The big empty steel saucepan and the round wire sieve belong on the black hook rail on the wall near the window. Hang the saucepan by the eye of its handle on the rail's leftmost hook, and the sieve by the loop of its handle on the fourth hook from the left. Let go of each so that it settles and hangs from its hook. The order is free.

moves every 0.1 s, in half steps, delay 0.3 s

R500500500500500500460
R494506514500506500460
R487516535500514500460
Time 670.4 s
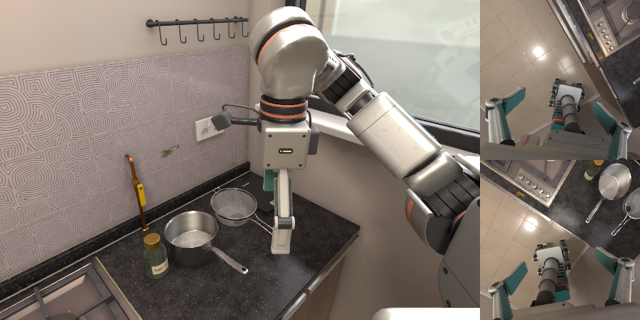C529 R518583343500600500500500600144e556541414 L517565248500600500501500600144e563529184

R478532568499526501460
R471546595499536501460
R464556613499544501460
R459560620499548501460
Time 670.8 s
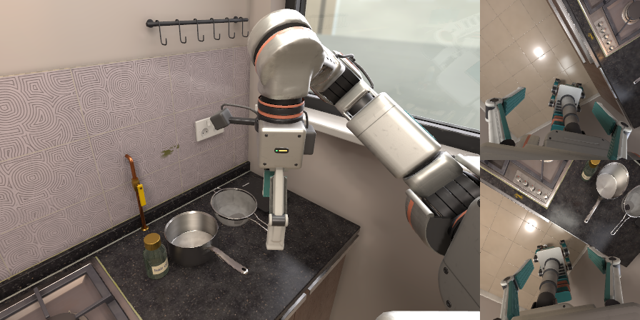C529 R516585348500600500507500600104e557543418 L517565248500600500501500600144e563529184

R459564620499552501462
R459566620499552501500
R459568620499554501500
R458570619499556504500
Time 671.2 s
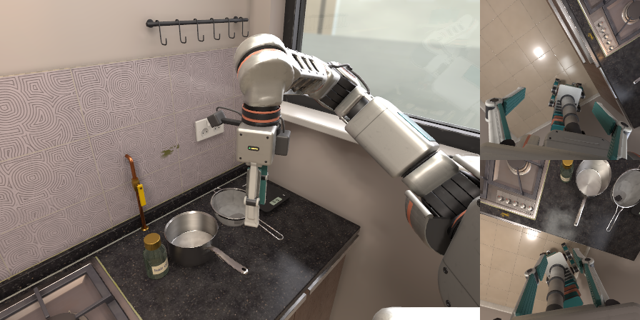C529 R509595367499600499533502594048e563552430 L517565248500600500501500600144e563529184

R458572616499558504500
R461574613497558503500
R459578612497560503500
R461582610496562501500
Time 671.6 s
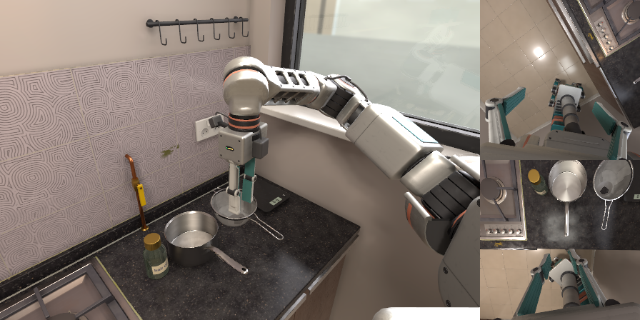C529 R502606387497600498561504579043e568561440 L517565249500600500501500600144e563529184

R461588608496564501500
R461592602496566501500
R462598595496570501500
R462604589494572503500
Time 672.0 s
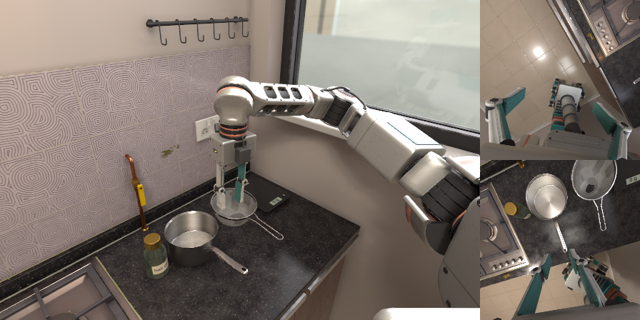C529 R496620405496600496585506553043e572571445 L517565249500600500501500600144e563529184

R466612579494574503500
R469620568493576501500
R472618548493570501500
R477608528493558504500
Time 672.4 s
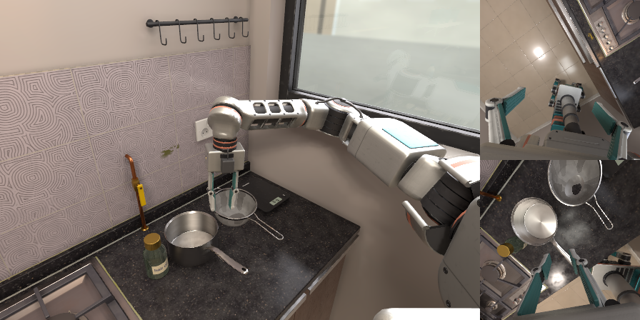C529 R489637421494600495599507514043e574579448 L517565248500600500501500600144e563529184

R486580511496538504500
R493544504497520503500
hold
hold
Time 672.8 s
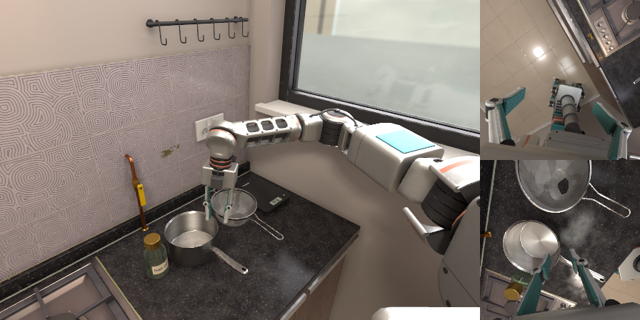C529 R485655427491599494597507478043e574587449 L517565249500600500501500600144e563529184

hold
hold
R500516497
R497534494
R496554493501502501500
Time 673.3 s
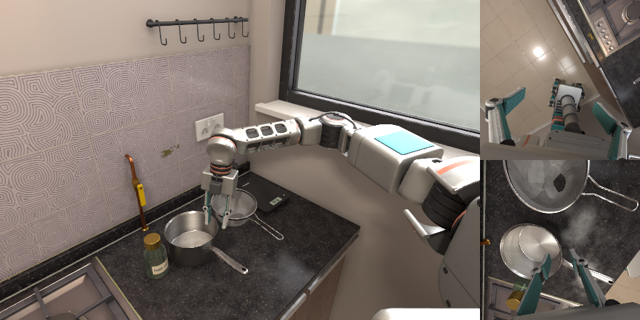C529 R485657427490599493597508475043e574588449 L517565248500600500501500600144e563529184

R494564492
R494568492
R494568492
R494560494
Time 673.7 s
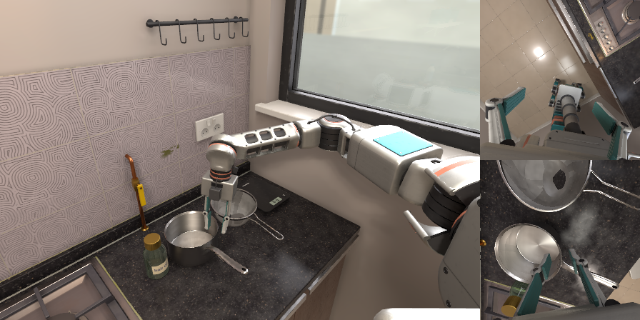C529 R484664426490599494596508475043e573591449 L517565248500600500501500600144e563529184

R494548497
hold
R500512500
R500502500
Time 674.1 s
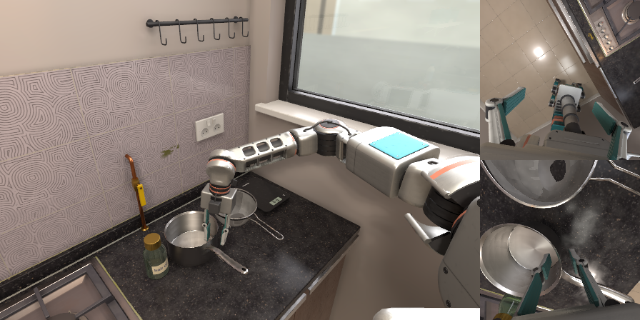C529 R484675425490599494596508474043e571594448 L517565249500600500501500600144e563529184

R500500500500500500460
R500500500500500500460
R500500500500500500460
R500500500500500500461
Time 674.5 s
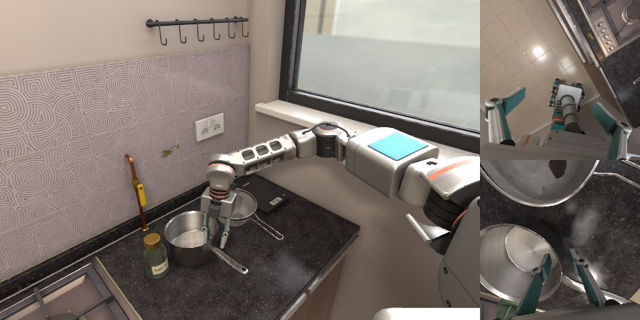C529 R483676425490599494596509474043e571595448 L518565248500600500501500600144e563529184

hold
hold
hold
hold
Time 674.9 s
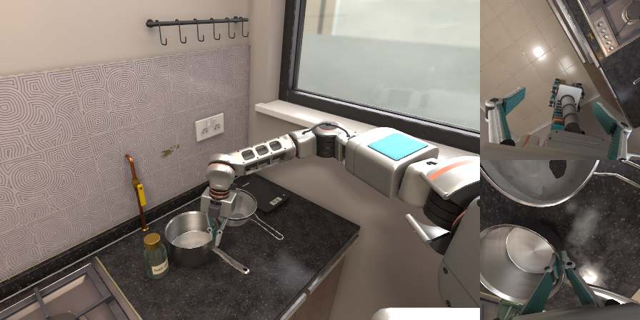C529 R483676425490599494596508474005e571595448 L517565249500600500501500600144e563529184

R500482497500504500500
R499458493500510500500
R500418492499528501500
R499382490500544503500
R506362492497558503500
R508360494496562501500e514454506
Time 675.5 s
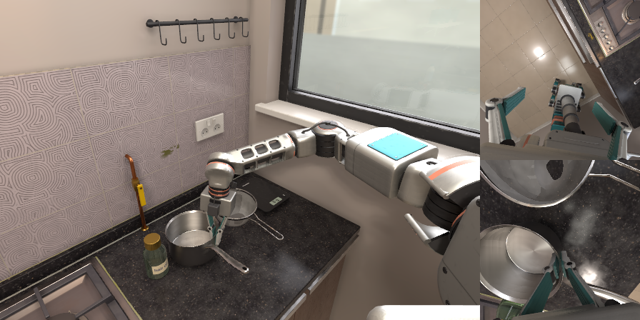C529 R483669424491599495594507466005e571593447 L517565249500600500501500600144e563529184

R511364497494564500500e516452504
R513366499494566500500
R513366499494566500500
R513366499496566501500
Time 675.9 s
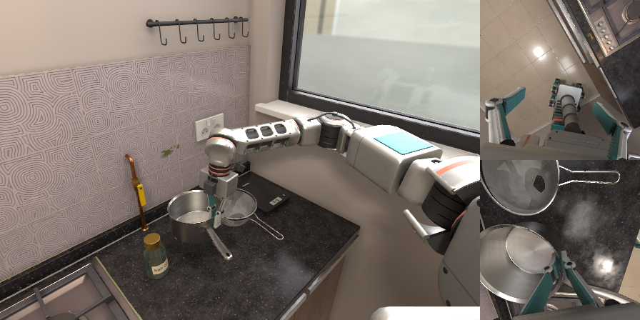C529 R485647424490599496576505435005e573586448 L517565249500600500501500600144e563529184

R513366499496564501500
R511366500494564503500
R510366501492564503500
R507366504493566504500
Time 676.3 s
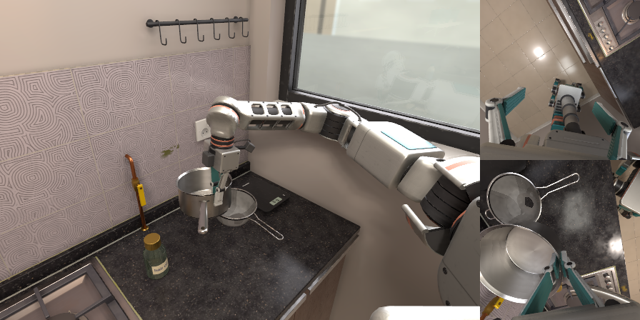C529 R487628424489599497550502413005e574579448 L517565249500600500501500600144e563529184

R506368506493566504500
R501370507494564506500
R500372508494564506500
R499376513494564506500
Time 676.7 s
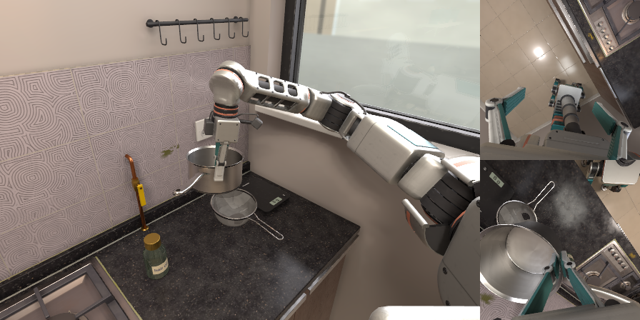C529 R488604424486599496509497400005e574571446 L517565249500600500501500600144e563529184

R496380516494564508500
R493382521494564508500
R490386524496564510500
R489390528496564510500e496432462
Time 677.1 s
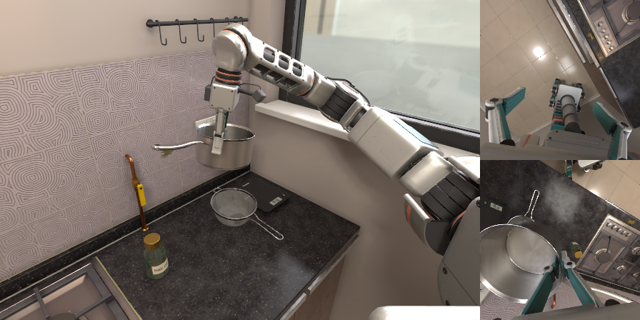C529 R488584427482598497472492404005e572562442 L517565249500600500501500600144e563529184

R489396531497564511500e497430460
R489400537499564510500e498428453
R486406542500564511500e493438451
R485412547501564513500e490440448
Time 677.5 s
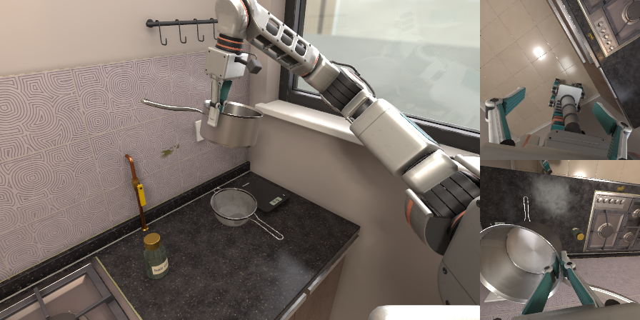C529 R486568431477597501443487419005e571552436 L517565249500600500501500600144e563529184

R483420551501564513500e489446443
R486428554504562513500e483450443
R489438554506558511500e479462445
R492450548504550510500e476472451
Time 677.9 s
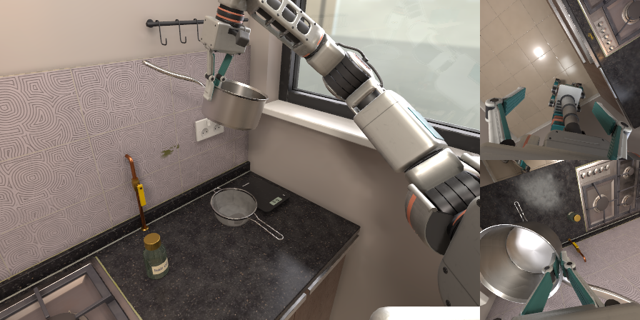C529 R484554438472596509418481446005e569542428 L517565249500600500501500600144e563529184

R492462540504540507500e476480453
R494474531504530504500e477486460
R496484518504520501500e486492472
R500490508503510500500e493496484
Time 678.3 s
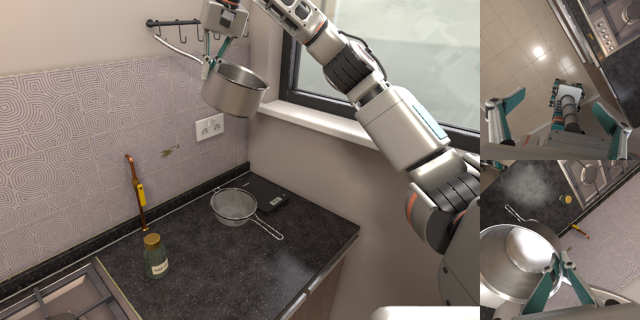C529 R482545447470594519407476473005e566536420 L517565249500600500501500600144e563529184

Re497498492
hold
hold
hold
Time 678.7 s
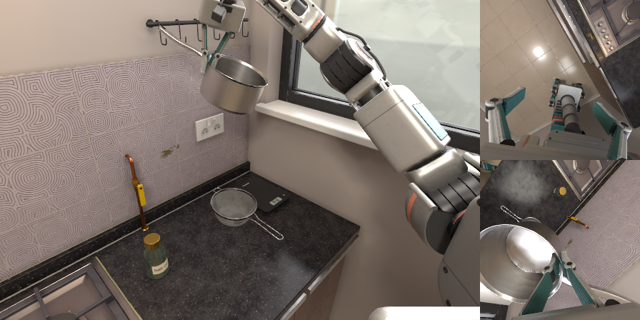C529 R481543449470593522405474481005e564535417 L517565249500600500501500600144e563529183

hold
R503498497503500497500
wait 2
R503496497
hold
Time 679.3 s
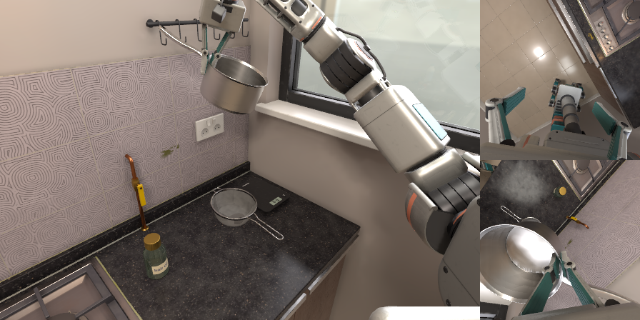C529 R481543449471593523405475481005e564535417 L517565249500600500501500600144e563529183

hold
R503500517
R501504533
R502510538
R501514530
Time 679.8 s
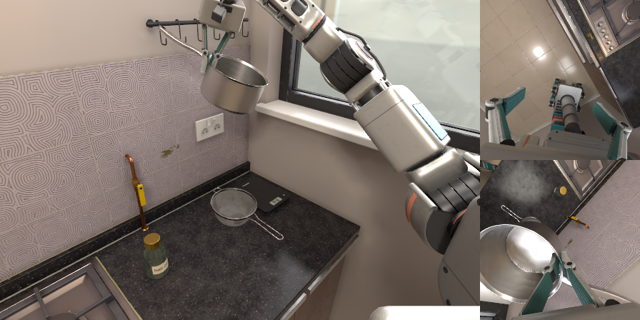C529 R481543451471593523405475480005e564535417 L517565249500600500501500600144e563529183

R504516516500500497500
R506514506
R506514497500500494500
R506514497499500493500
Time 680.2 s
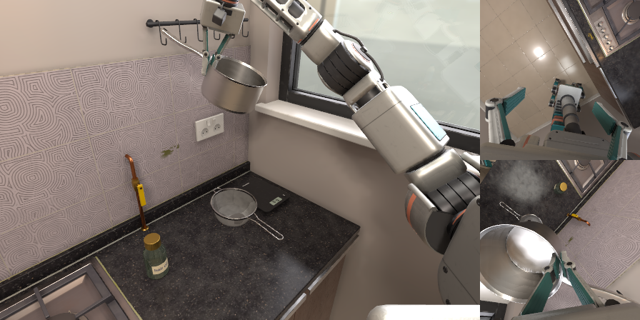C529 R481546456471593522405475481005e563537418 L517565249500600500501500600144e563529183

R507518496500500492500
R506522497
R500522497
R497522497503502503500
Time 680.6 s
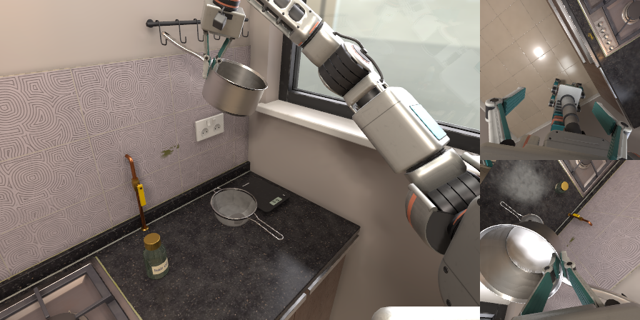C529 R482549456473594522405477481005e563538419 L517565249500600500501500600144e563529183

R486528497504506513500
R476534496507510521500
R465542499511512528500
R456546499514514534500
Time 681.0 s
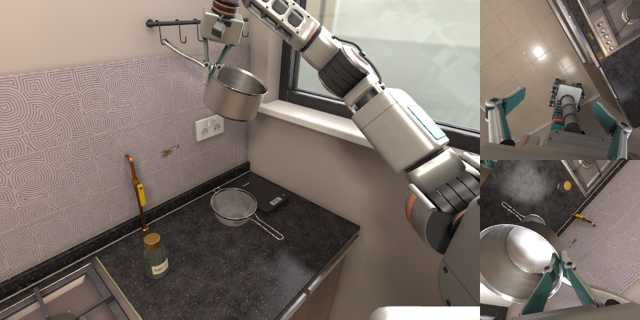C529 R481553455472593523405476482005e566541426 L517565249500600500501500600144e563529183

R449548500517516537500
R446546503518516538500
R443544509520516537500
R442540513521516535500
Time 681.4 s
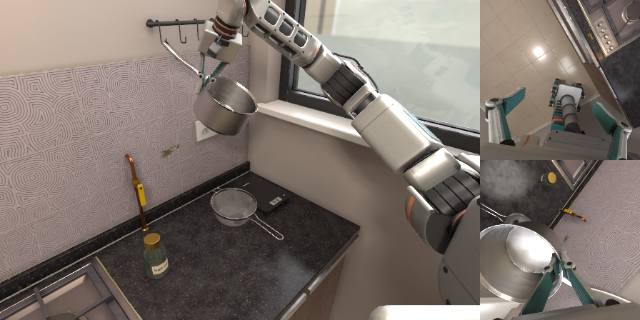C529 R474561455457584533410459487005e572553438 L517565249500600500501500600144e563529183

R439536519521516535500
R438534523521516535500
R436530527524516535500
R436526530526516534500e487532501
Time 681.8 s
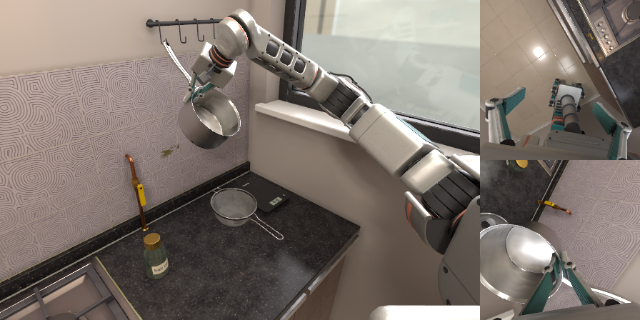C529 R464569457444568547420441490005e573564444 L517565249500600500501500600144e563529183

R439522533527516532500e487512496
R441518534526516531500e487484487
R449514531523514525500e489460480
R458508528518512521500e487446473
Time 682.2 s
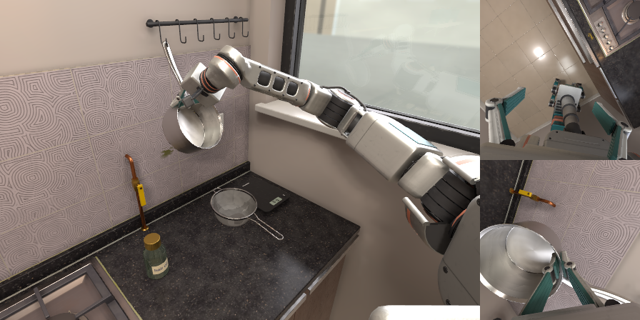C529 R453574463437548561433427488005e571571445 L517565249500600500501500600144e563529184

R470504524514508514500e489450475
R480502520510508510500e491462477
Re496474484
R496500507
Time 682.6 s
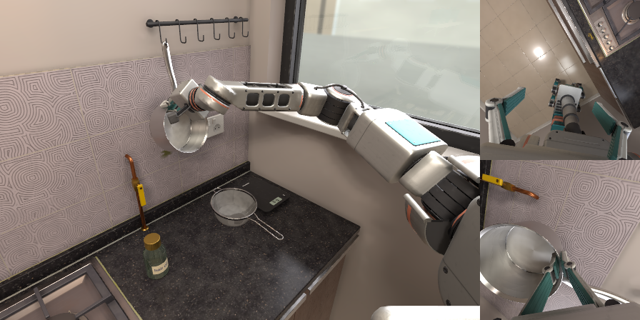C529 R445576467435531570443419483005e569564441 L517565248500600500501500600144e563529184

hold
R501498501501500499500
hold
R500498500
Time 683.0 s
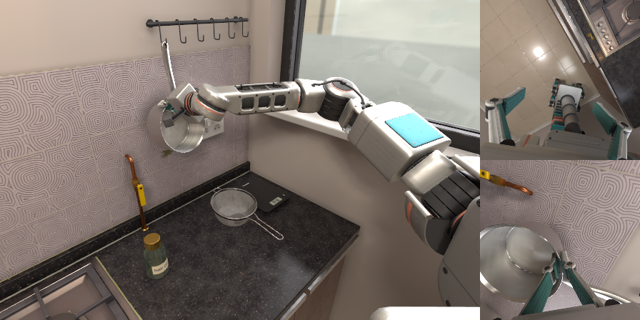C529 R444576469436528572445418482005e568561439 L517565248500600500501500600144e563529184

R500500500500500503530
hold
hold
hold
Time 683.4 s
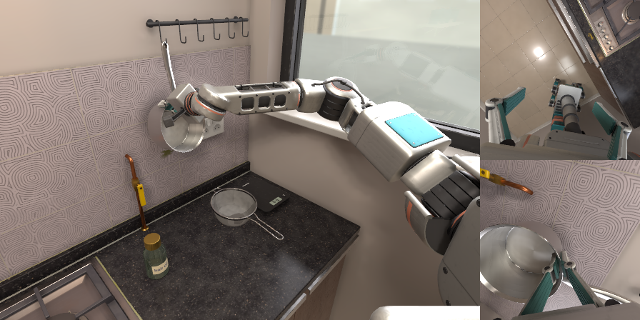C529 R444576469436527572445419482005e569561440 L517565249500600500501500600144e563529184

hold
hold
R504498496499500496500
R514494486497498492500
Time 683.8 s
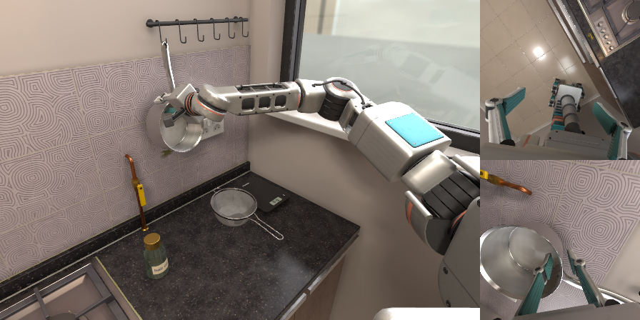C529 R444576469436527572446418482036e569561440 L517565249500600500501500600144e563529184

R525490472496498484500
R537486457491496477500
R541490453490494470503
R539496457489492463500
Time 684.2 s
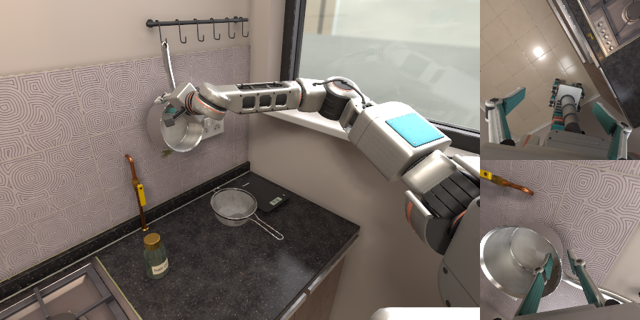C529 R447575466437531571442421483036e570560440 L517565249500600500501500600144e563529184

R540508463486490458505
R540516469483488452500
R544524470480486449503e503466483
R548530472477484449500
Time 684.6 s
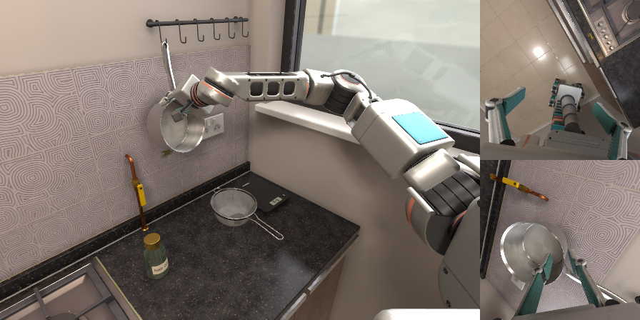C529 R453575460441546566429431484041e572555439 L518565248500600500501500600144e563529184

R551538474476482448503
R554544480474480449500e497500497
R555550484474478452503
R559556489473476453500
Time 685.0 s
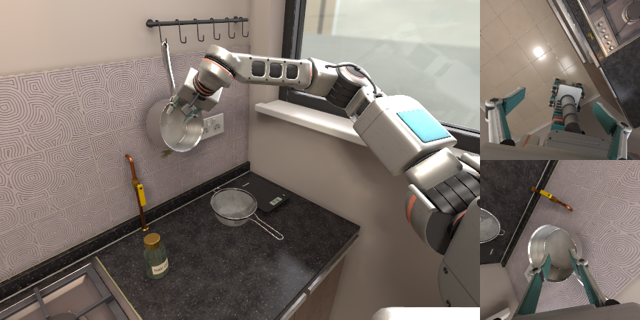C529 R460579455452569555413452484047e573550437 L518565248500600500501500600144e563529184

R562564494473474453500
R566568496472474455500e499520510
R566576498470472456500e497534517
R569582501469472458500e497540520
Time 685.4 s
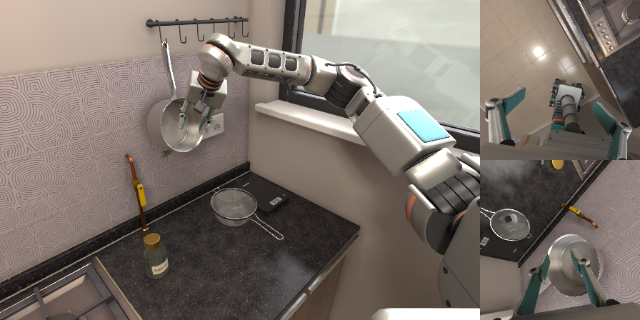C529 R470588453468587537406475477050e573552437 L517565249500600500501500600144e563529184

R572590507467472459500e500538520
R575596507466472460500e500542520
R579604508465472462500e503550523
R581612510462470465500
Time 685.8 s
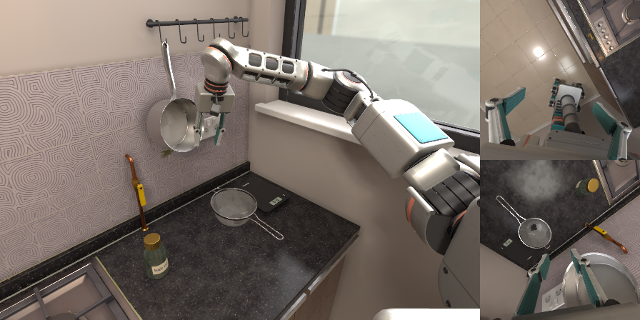C529 R483604453489598515407495463050e573558440 L517565249500600500501500600144e563529184

R582618511462470468500
R581624510462472470500e507564524
R581626507463474472500
R578630504463476475500
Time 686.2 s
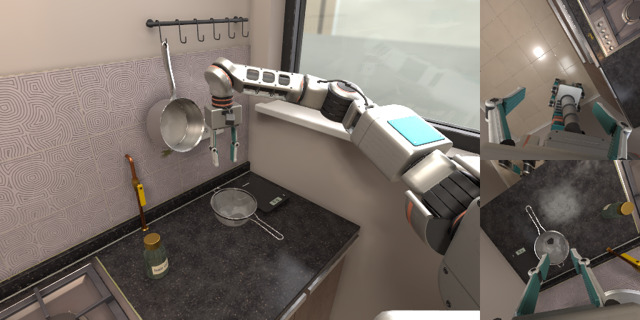C529 R495620454506600496414503450050e573566444 L517565248500600500501500600144e563529184

R575630498466478477500
R572632493466480480500
R564624484473484485500
R551608480479488490500
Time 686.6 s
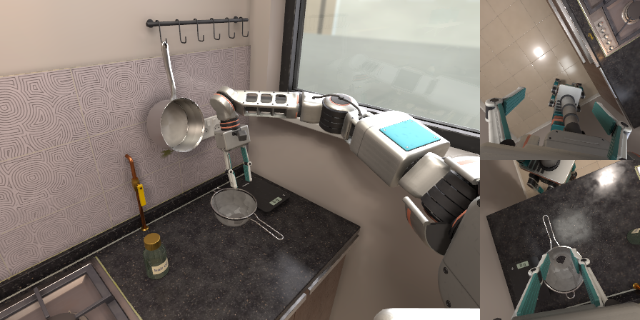C529 R509644455525594475423503436050e574577448 L517565249500600500501500600144e563529184

R535578482489492494500
R518542487494496497500
hold
hold
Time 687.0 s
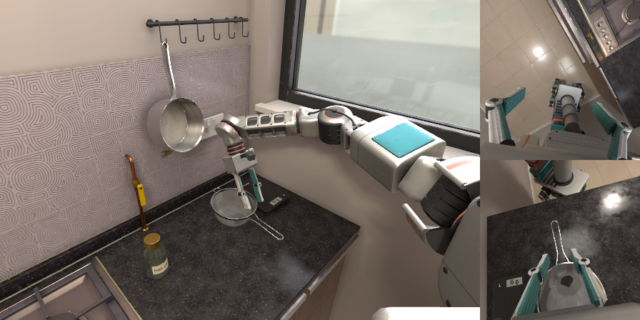C529 R517660452532589467428500431050e575585449 L517565249500600500501500600144e563529184

R500500500
hold
hold
hold
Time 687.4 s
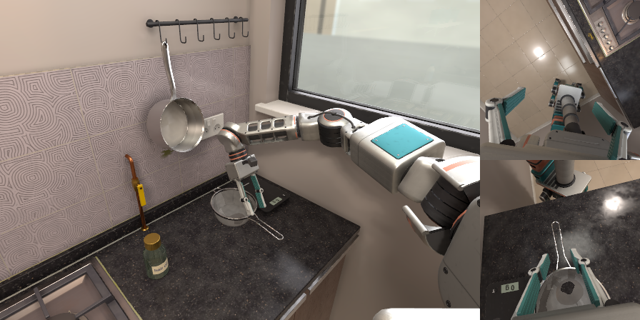C529 R518662452533588466428500430050e575586450 L517565248500600500501500600144e563529184

R499500501
hold
R499500501
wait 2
R503514497
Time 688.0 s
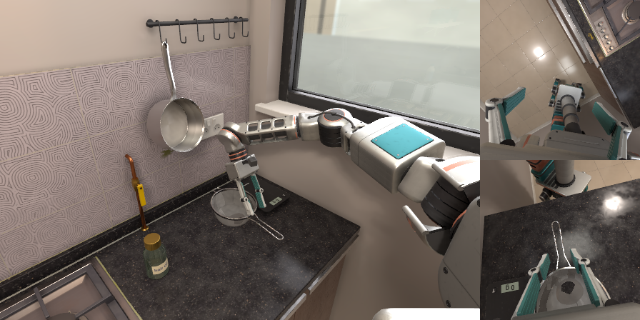C529 R518662452533588466428500430050e575586449 L517565249500600500501500600144e563529184

R507530493500498500500
R513546487
R514556483
R517558480501498501500
R518558479
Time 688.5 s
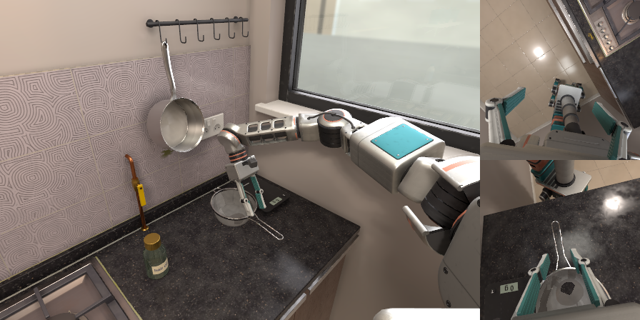C529 R518665451533588466429500430050e575588450 L517565248500600500501500600144e563529184

R518550482
R514540486499500501500
R508524491
hold
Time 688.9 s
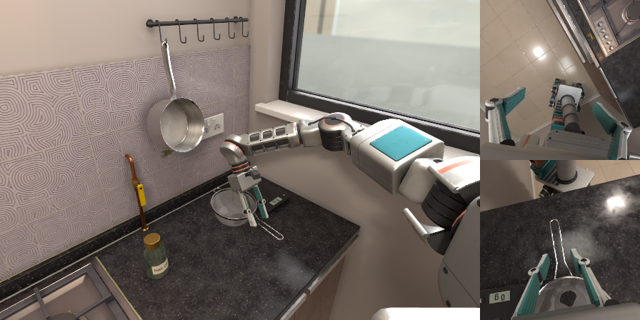C529 R521675448533588467429500429050e578591451 L517565248500600500501500600144e563529184

hold
R500500500500500500460
R500500500500500500460
R500500500500500500460
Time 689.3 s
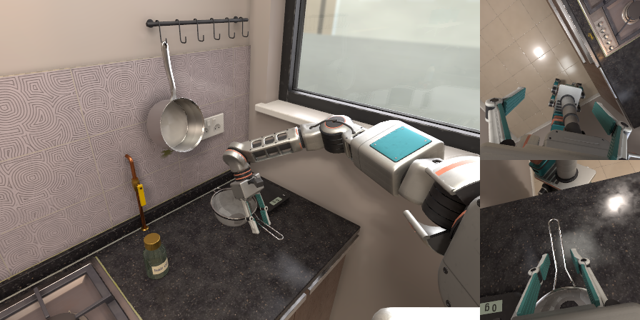C529 R523679447533588467429500429050e579592451 L517565249500600500501500600144e563529184

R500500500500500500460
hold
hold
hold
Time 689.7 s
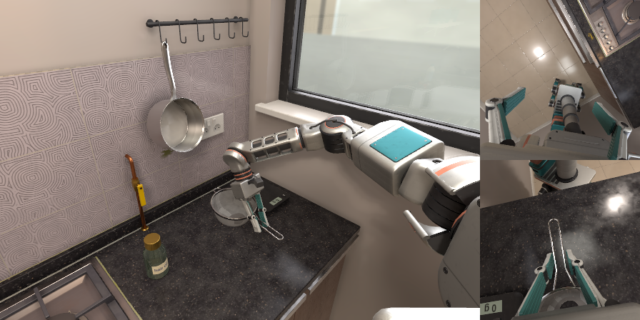C529 R523679447533588467429500429024e579592451 L517565248500600500501500600144e563529184

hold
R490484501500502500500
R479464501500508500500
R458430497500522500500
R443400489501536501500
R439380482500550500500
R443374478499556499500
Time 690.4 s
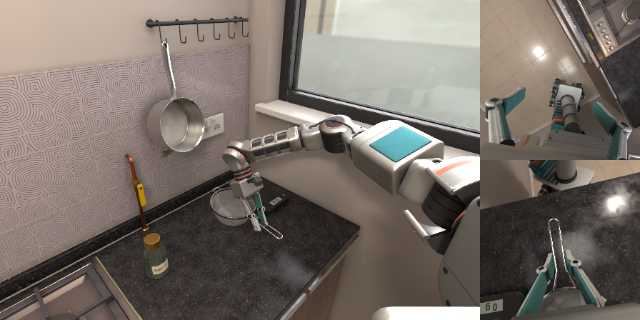C529 R520674447532588465426500432025e578591451 L517565249500600500501500600144e563529184

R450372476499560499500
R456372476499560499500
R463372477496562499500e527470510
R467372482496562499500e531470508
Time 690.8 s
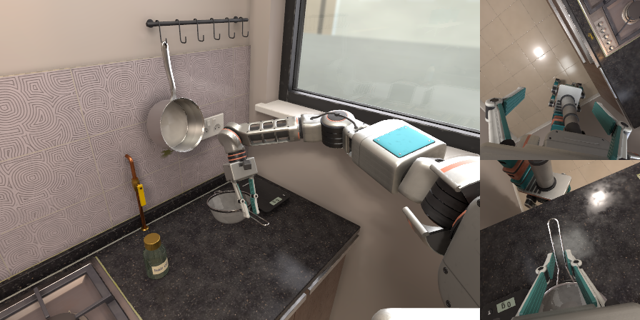C529 R511656444521588458411500454026e578586451 L517565248500600500501500600144e563529184

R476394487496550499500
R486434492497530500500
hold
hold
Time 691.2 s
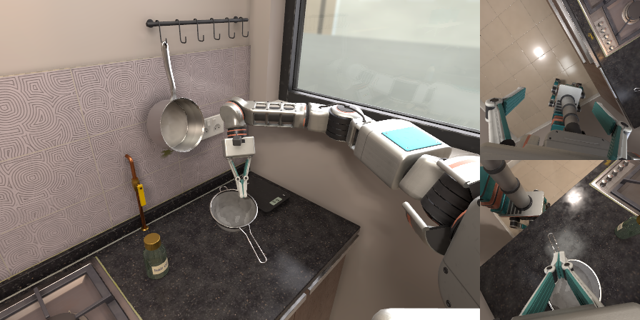C529 R505635441506588452401500487000e583581452 L517565248500600500501500600144e563529184

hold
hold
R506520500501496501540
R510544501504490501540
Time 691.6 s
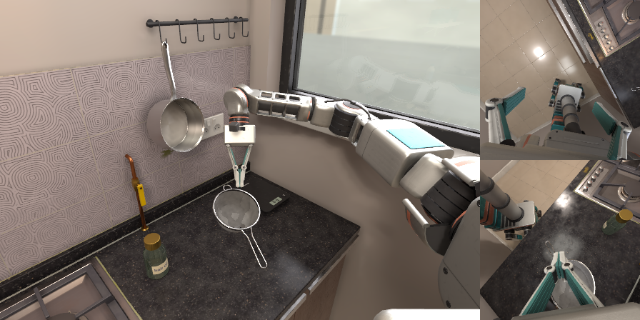C529 R503629440501587451400500496000e584581453 L517565249500600500501500600144e563529184

R520576503506484503540
R523596503506478503531
R527610501507472504500
R528614497507470504500
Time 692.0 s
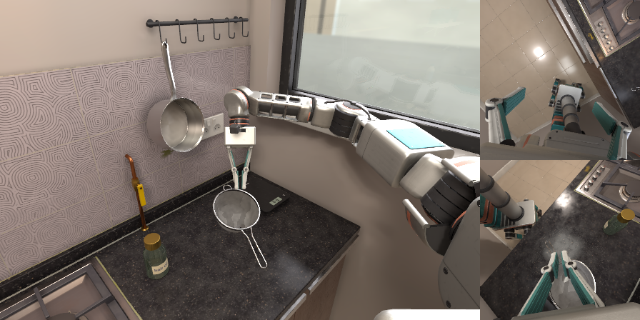C529 R504633440502588452400499493034e585582453 L517565248500600500501500600144e563529184

R527614493508466506500
R525612489508464506500
R521596484508464506500
R517578483507470504500
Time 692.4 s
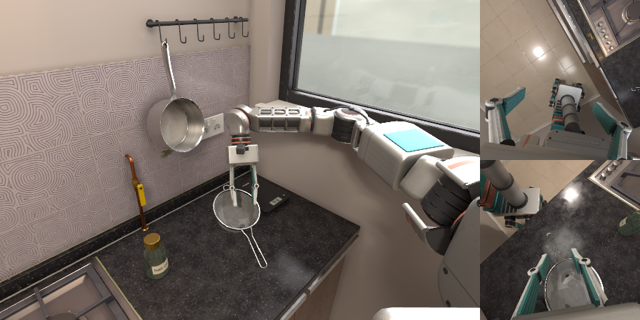C529 R509651440508590457403498478052e587587454 L517565248500600500501500600144e563529184

R510546487504480501500
R504524493
hold
hold
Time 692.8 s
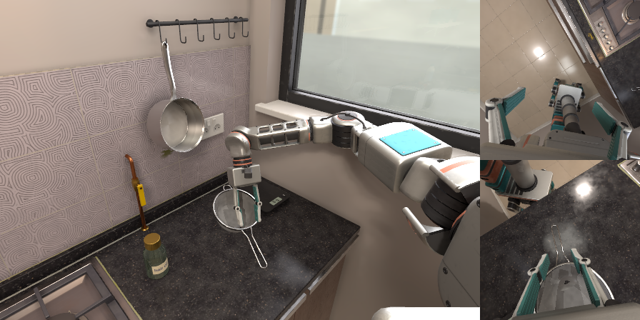C529 R512668437514592463409497458052e586590454 L517565248500600500501500600144e563529184

hold
hold
R503518492501500501500
R507540484
R510564476
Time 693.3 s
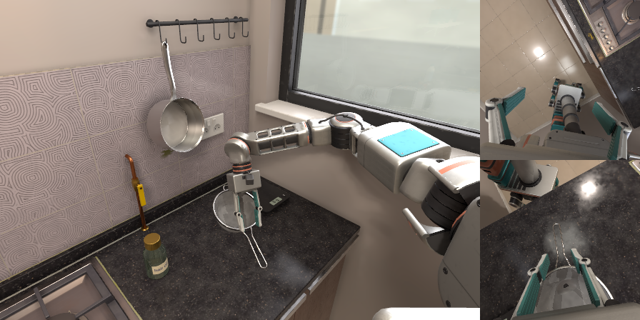C529 R512668437514592463410497457052e585590454 L517565248500600500501500600144e563529184

R511574472e499514501
R510570473e496510499
R508556477
R506534486
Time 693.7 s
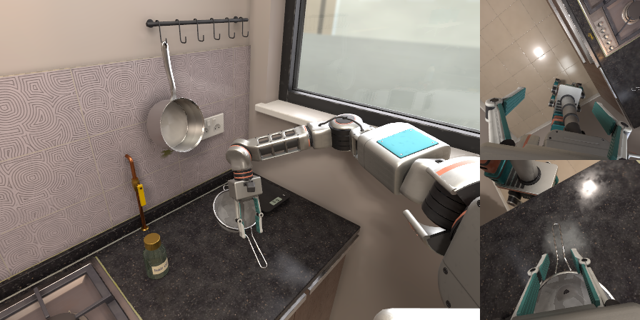C529 R514677434514592464410497457052e585593454 L518565249500600500501500600144e563529184

hold
hold
R500500500499500501460
R499500501500500500460
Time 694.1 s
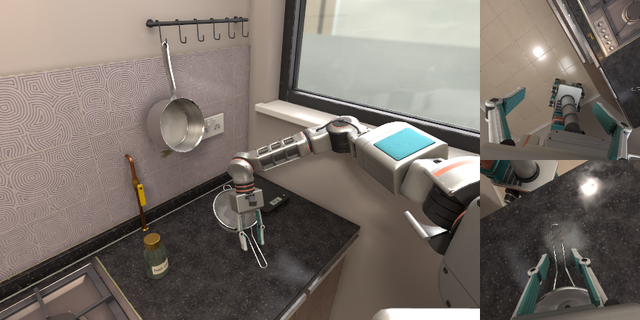C529 R515684431514592464410497456052e584594454 L517565248500600500501500600144e563529184

R499500501500500500460
R500500500500500500471
R500500500
hold
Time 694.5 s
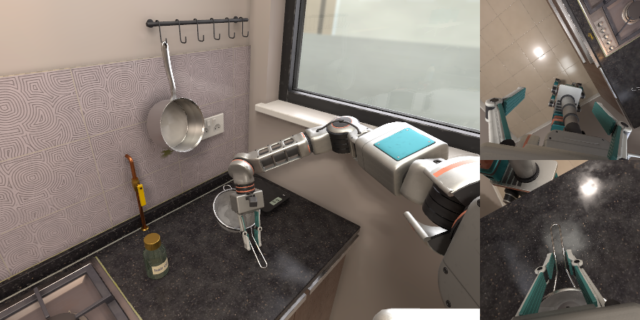C529 R515684431514592464410497457024e584594454 L517565248500600500501500600144e563529184

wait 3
R489484503500502500500
R476464507500508500500
R455428509499520499500
R441398509497532497500
R438376503494544497500
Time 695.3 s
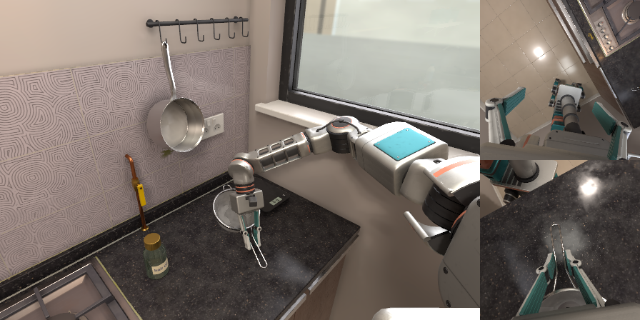C529 R514683431514592463410496457025e584593454 L517565249500600500501500600144e563529184

R439364499493550499500
R448360496492554497500
R455356494490556499500
R460354494490556499500
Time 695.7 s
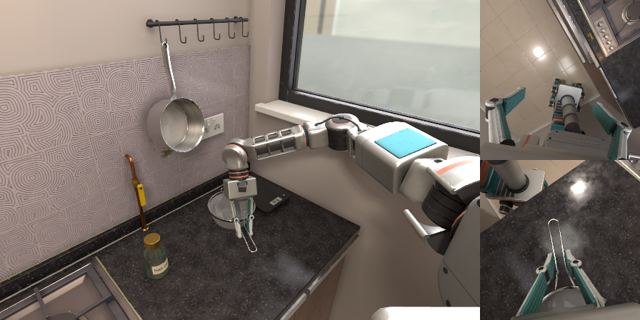C529 R505667432508591459403497475025e583590453 L517565249500600500501500600144e563529184

R466354497490558499500e523472506
R472354500489558500500e523470506
R475354503489558500500
R479354507489558503500
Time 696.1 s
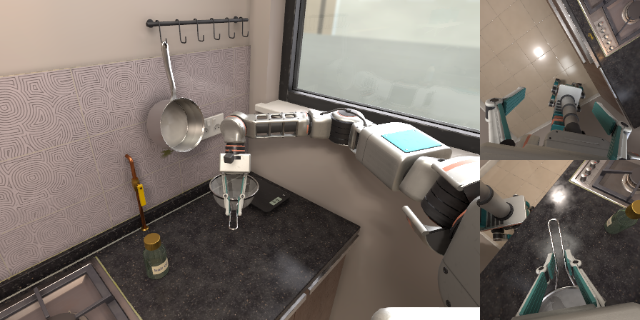C529 R497640431492588454401498512024e586585454 L517565249500600500501500600144e563529184

R482352513490558504500
R486352520490558504500
R489352525490558504500
R492354531490558504500
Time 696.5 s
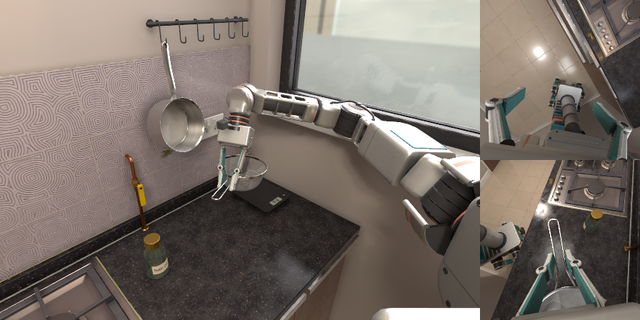C529 R493619432478586453409499541024e590581455 L517565249500600500501500600144e563529184

R493356538490558507500
R497358545492558509500e513466496
R502360555492560509500
R506364562493560510500
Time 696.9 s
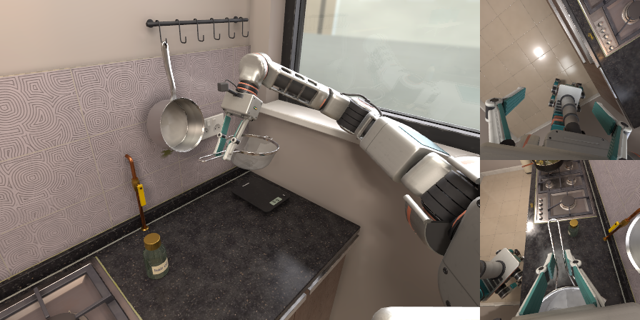C529 R491594436460582459428500569024e592577455 L517565249500600500501500600144e563529184

R510368569493560510500
R514372576496560510500
R517376585496560510500
R521382592497562511500
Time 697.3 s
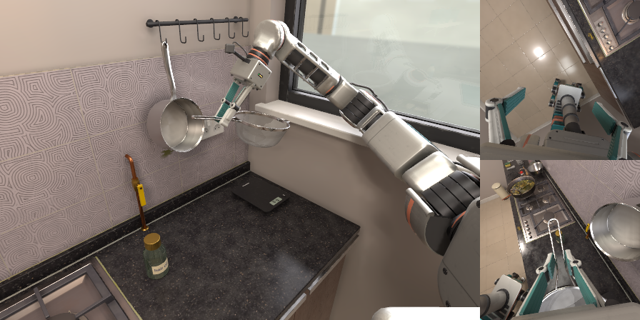C529 R491571446444578471456501590024e594571454 L517565248500600500501500600144e563529184

R524390598499562513500
R529398605501562513500
R533406612501562513500
R536416617501562513500
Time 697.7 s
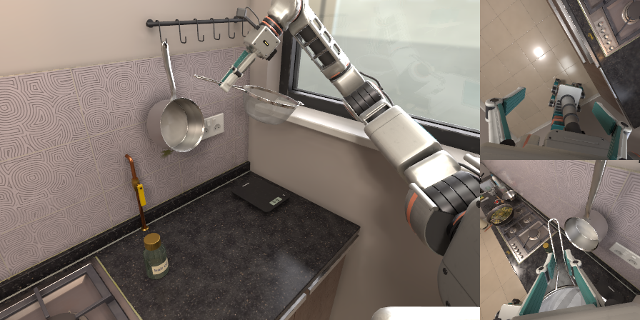C529 R494550460433573491489502599024e594564451 L517565248500600500501500600144e563529184

R538426620503562511500e508456483
R538440612504556510500
R536452600506550508500
R528466582504540507500
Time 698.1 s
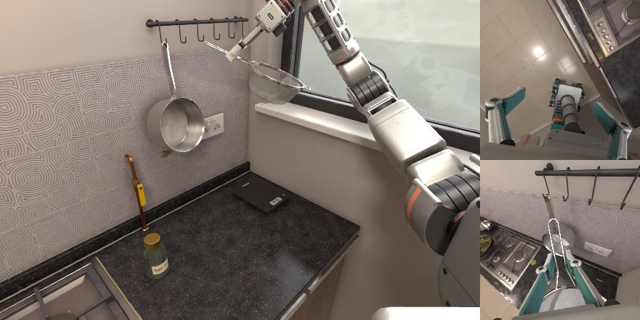C529 R500535478428568515524504597024e594556449 L517565248500600500501500600144e563529184

R523478565503532506500
R513490541503520503500
hold
R503498506
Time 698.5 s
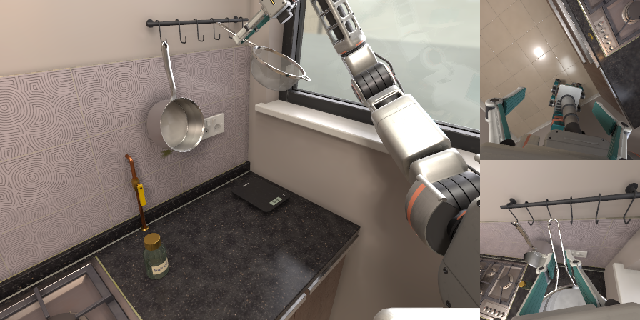C529 R506527494432564536549504587024e595552447 L518565248500600500501500600144e563529184

hold
R500500500
hold
R499500499499500499500
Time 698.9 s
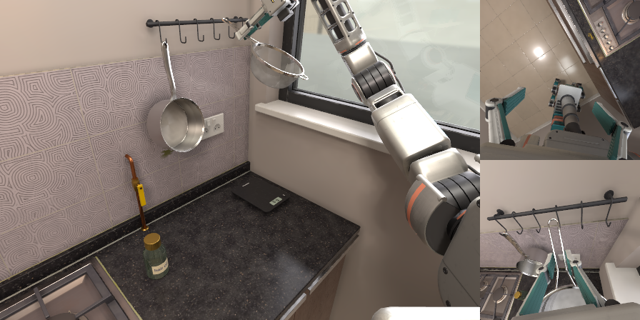C529 R507526498434563541555504584024e595552447 L517565248500600500501500600144e563529184

R499500501
R487506513
R476514524
R469522528
R472528526
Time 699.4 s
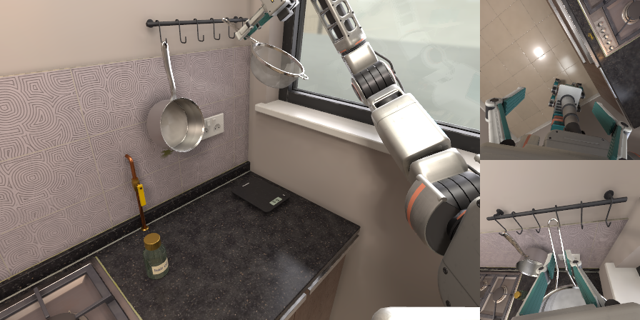C529 R507526498434563541555504584024e594551446 L517565248500600500501500600144e563529184

R480532517
R489536511
R494536506
R497534503
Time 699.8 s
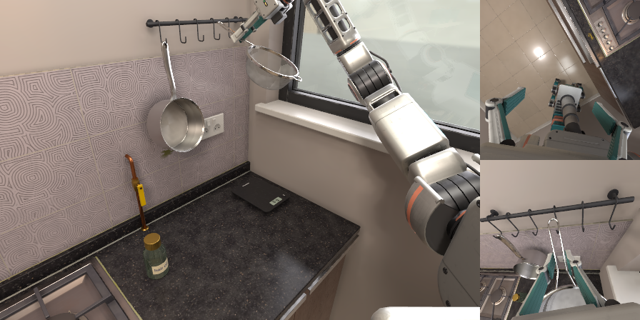C529 R502530503434563541555504584024e591552446 L517565249500600500501500600144e563529184

R499534501501500501500
R500532500503500506500
R496534501504500507500
R493534504504500507500
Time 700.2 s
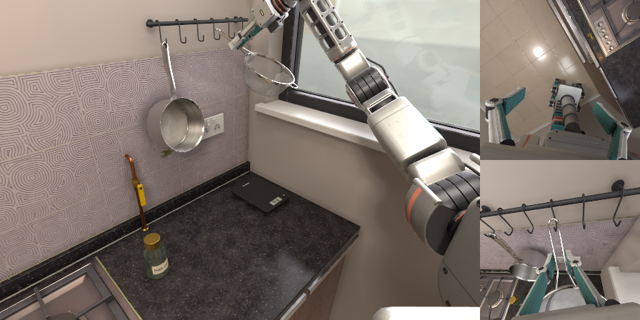C529 R501536504434563541555504583024e593558449 L517565249500600500501500600144e563529184

R487534507503502506500
R483532509503502506500
R480530511503502506500
R479532516503502503500
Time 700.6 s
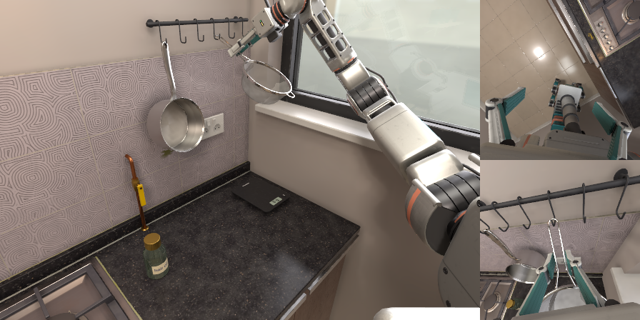C529 R500542505431559543555503583025e596566453 L517565249500600500501500600144e563529184

R476532518504502504500
R475530520504502507500
R473526521506502508500
R473524521506502508500
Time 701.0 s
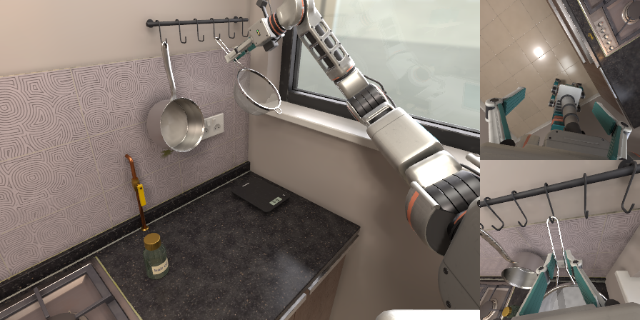C529 R497546506430555545556503583025e597570454 L518565248500600500501500600144e563529184

R473520521506502508500
R472516520506502508500e490530501
R473512518506502508500e479532501
R476510518504502507500e473536499
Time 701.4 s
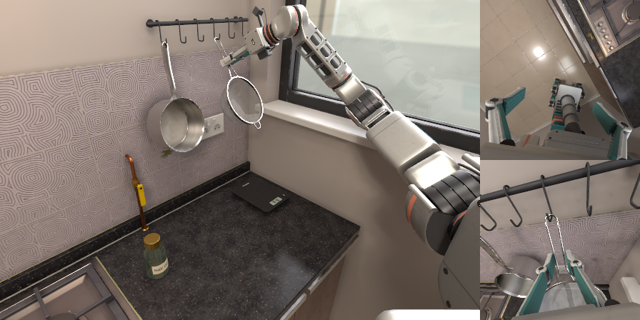C529 R492550510428549549557503582025e598575455 L518565248500600500501500600144e563529184

R477510520506502506500e476532499
R482510516504502504500e479524499
R487508513503502503500e484516499
R492506509e492510497
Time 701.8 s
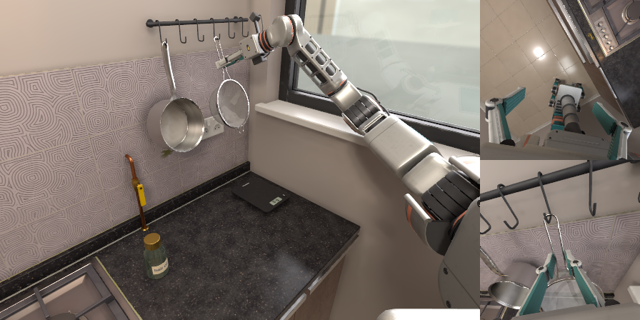C529 R488552513425543551558503582025e595580456 L518565248500600500501500600144e563529184

hold
hold
hold
R499500501499500499500
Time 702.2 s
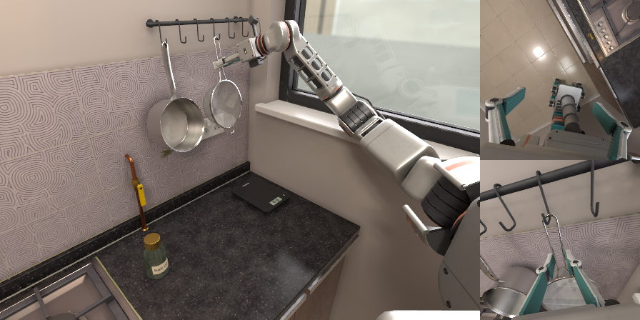C529 R486552514425540552558503581025e593582456 L518565248500600500501500600144e563529184

hold
hold
hold
R500500500
hold
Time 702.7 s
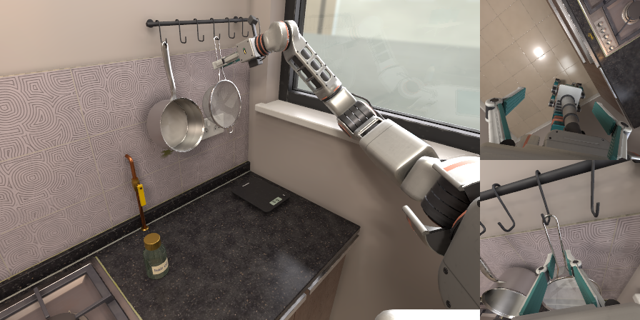C529 R486552515425541552558503581024e593582456 L518565248500600500501500600144e563529184

hold
hold
hold
R500500500500500500523
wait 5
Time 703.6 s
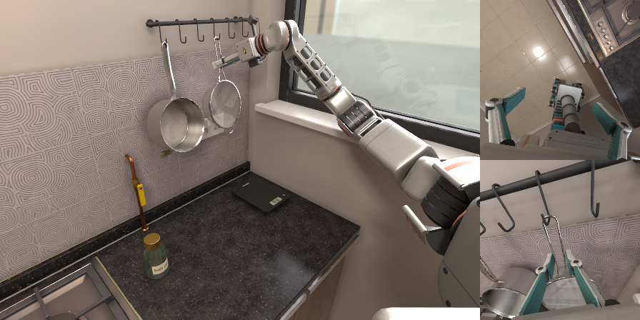C529 R486552515425541552558503581044e593582456 L517565249500600500501500600144e563529184

R506498494499500499500
R520492483494502494500
R538482462489502489500
R552470436483500483500
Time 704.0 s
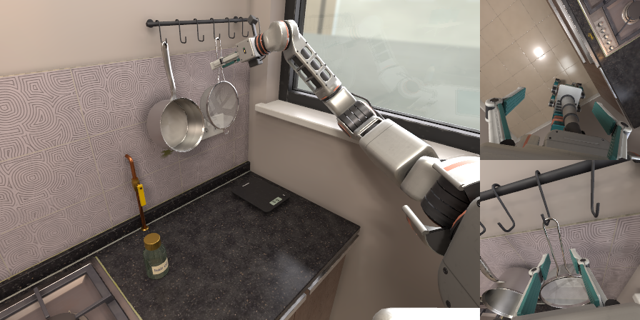C529 R486552515425541552558503581048e593582456 L517565249500600500501500600144e563529184

R558460411479500479500
R553456390476500476500
R542458384476500476500
R528464395480500480500
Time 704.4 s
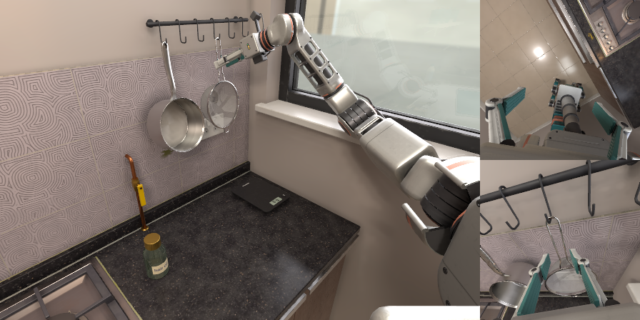C529 R492549508428549550559504581048e592579455 L517565249500600500501500600144e563529184

R518474422486500486500
R510486456
hold
hold
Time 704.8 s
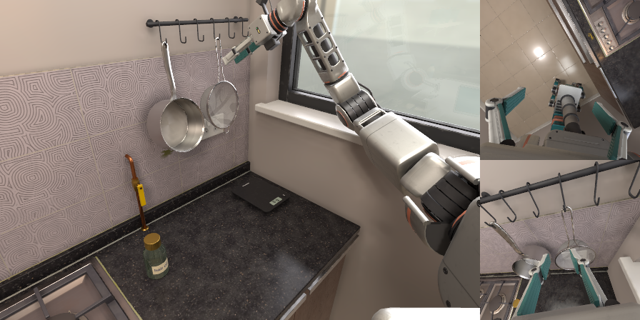C529 R499543490435563543559507580048e589570452 L517565248500600500501500600144e563529184

hold
hold
hold
hold
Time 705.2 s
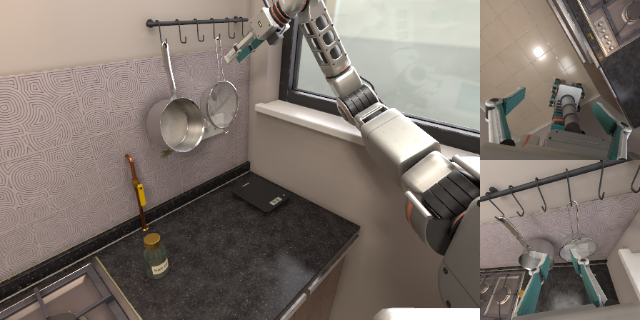C529 R500542486436565541560507580048e589568452 L517565249500600500501500600144e563529184

hold
hold
hold
hold
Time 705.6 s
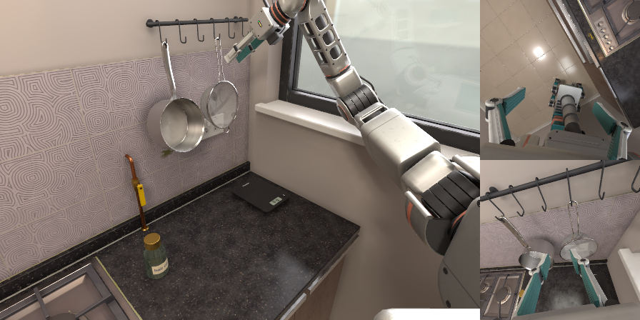C529 R500542486436565541560507580048e589568452 L517565248500600500501500600144e563529184

hold
hold
hold
hold
hold
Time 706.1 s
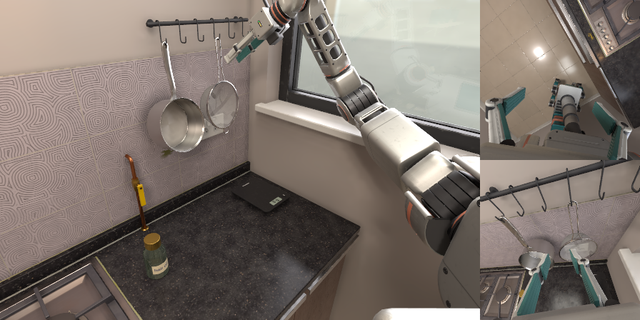C529 R500542486436565541560507580048e589568452 L517565248500600500501500600144e563529184

hold
hold
hold
hold
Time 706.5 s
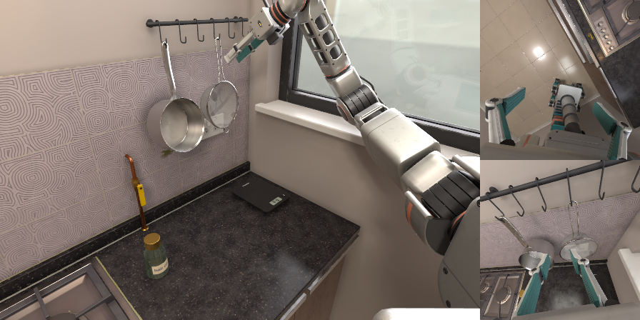C529 R500542486436565541560507580048e589568452 L517565248500600500501500600144e563529184

hold
hold
hold
hold
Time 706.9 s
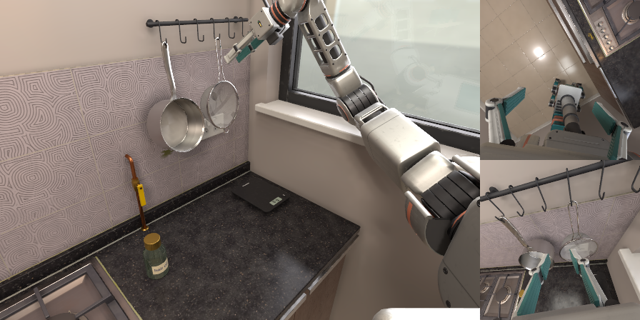C529 R500542486436565541560507580048e589568452 L517565248500600500501500600144e563529184

done
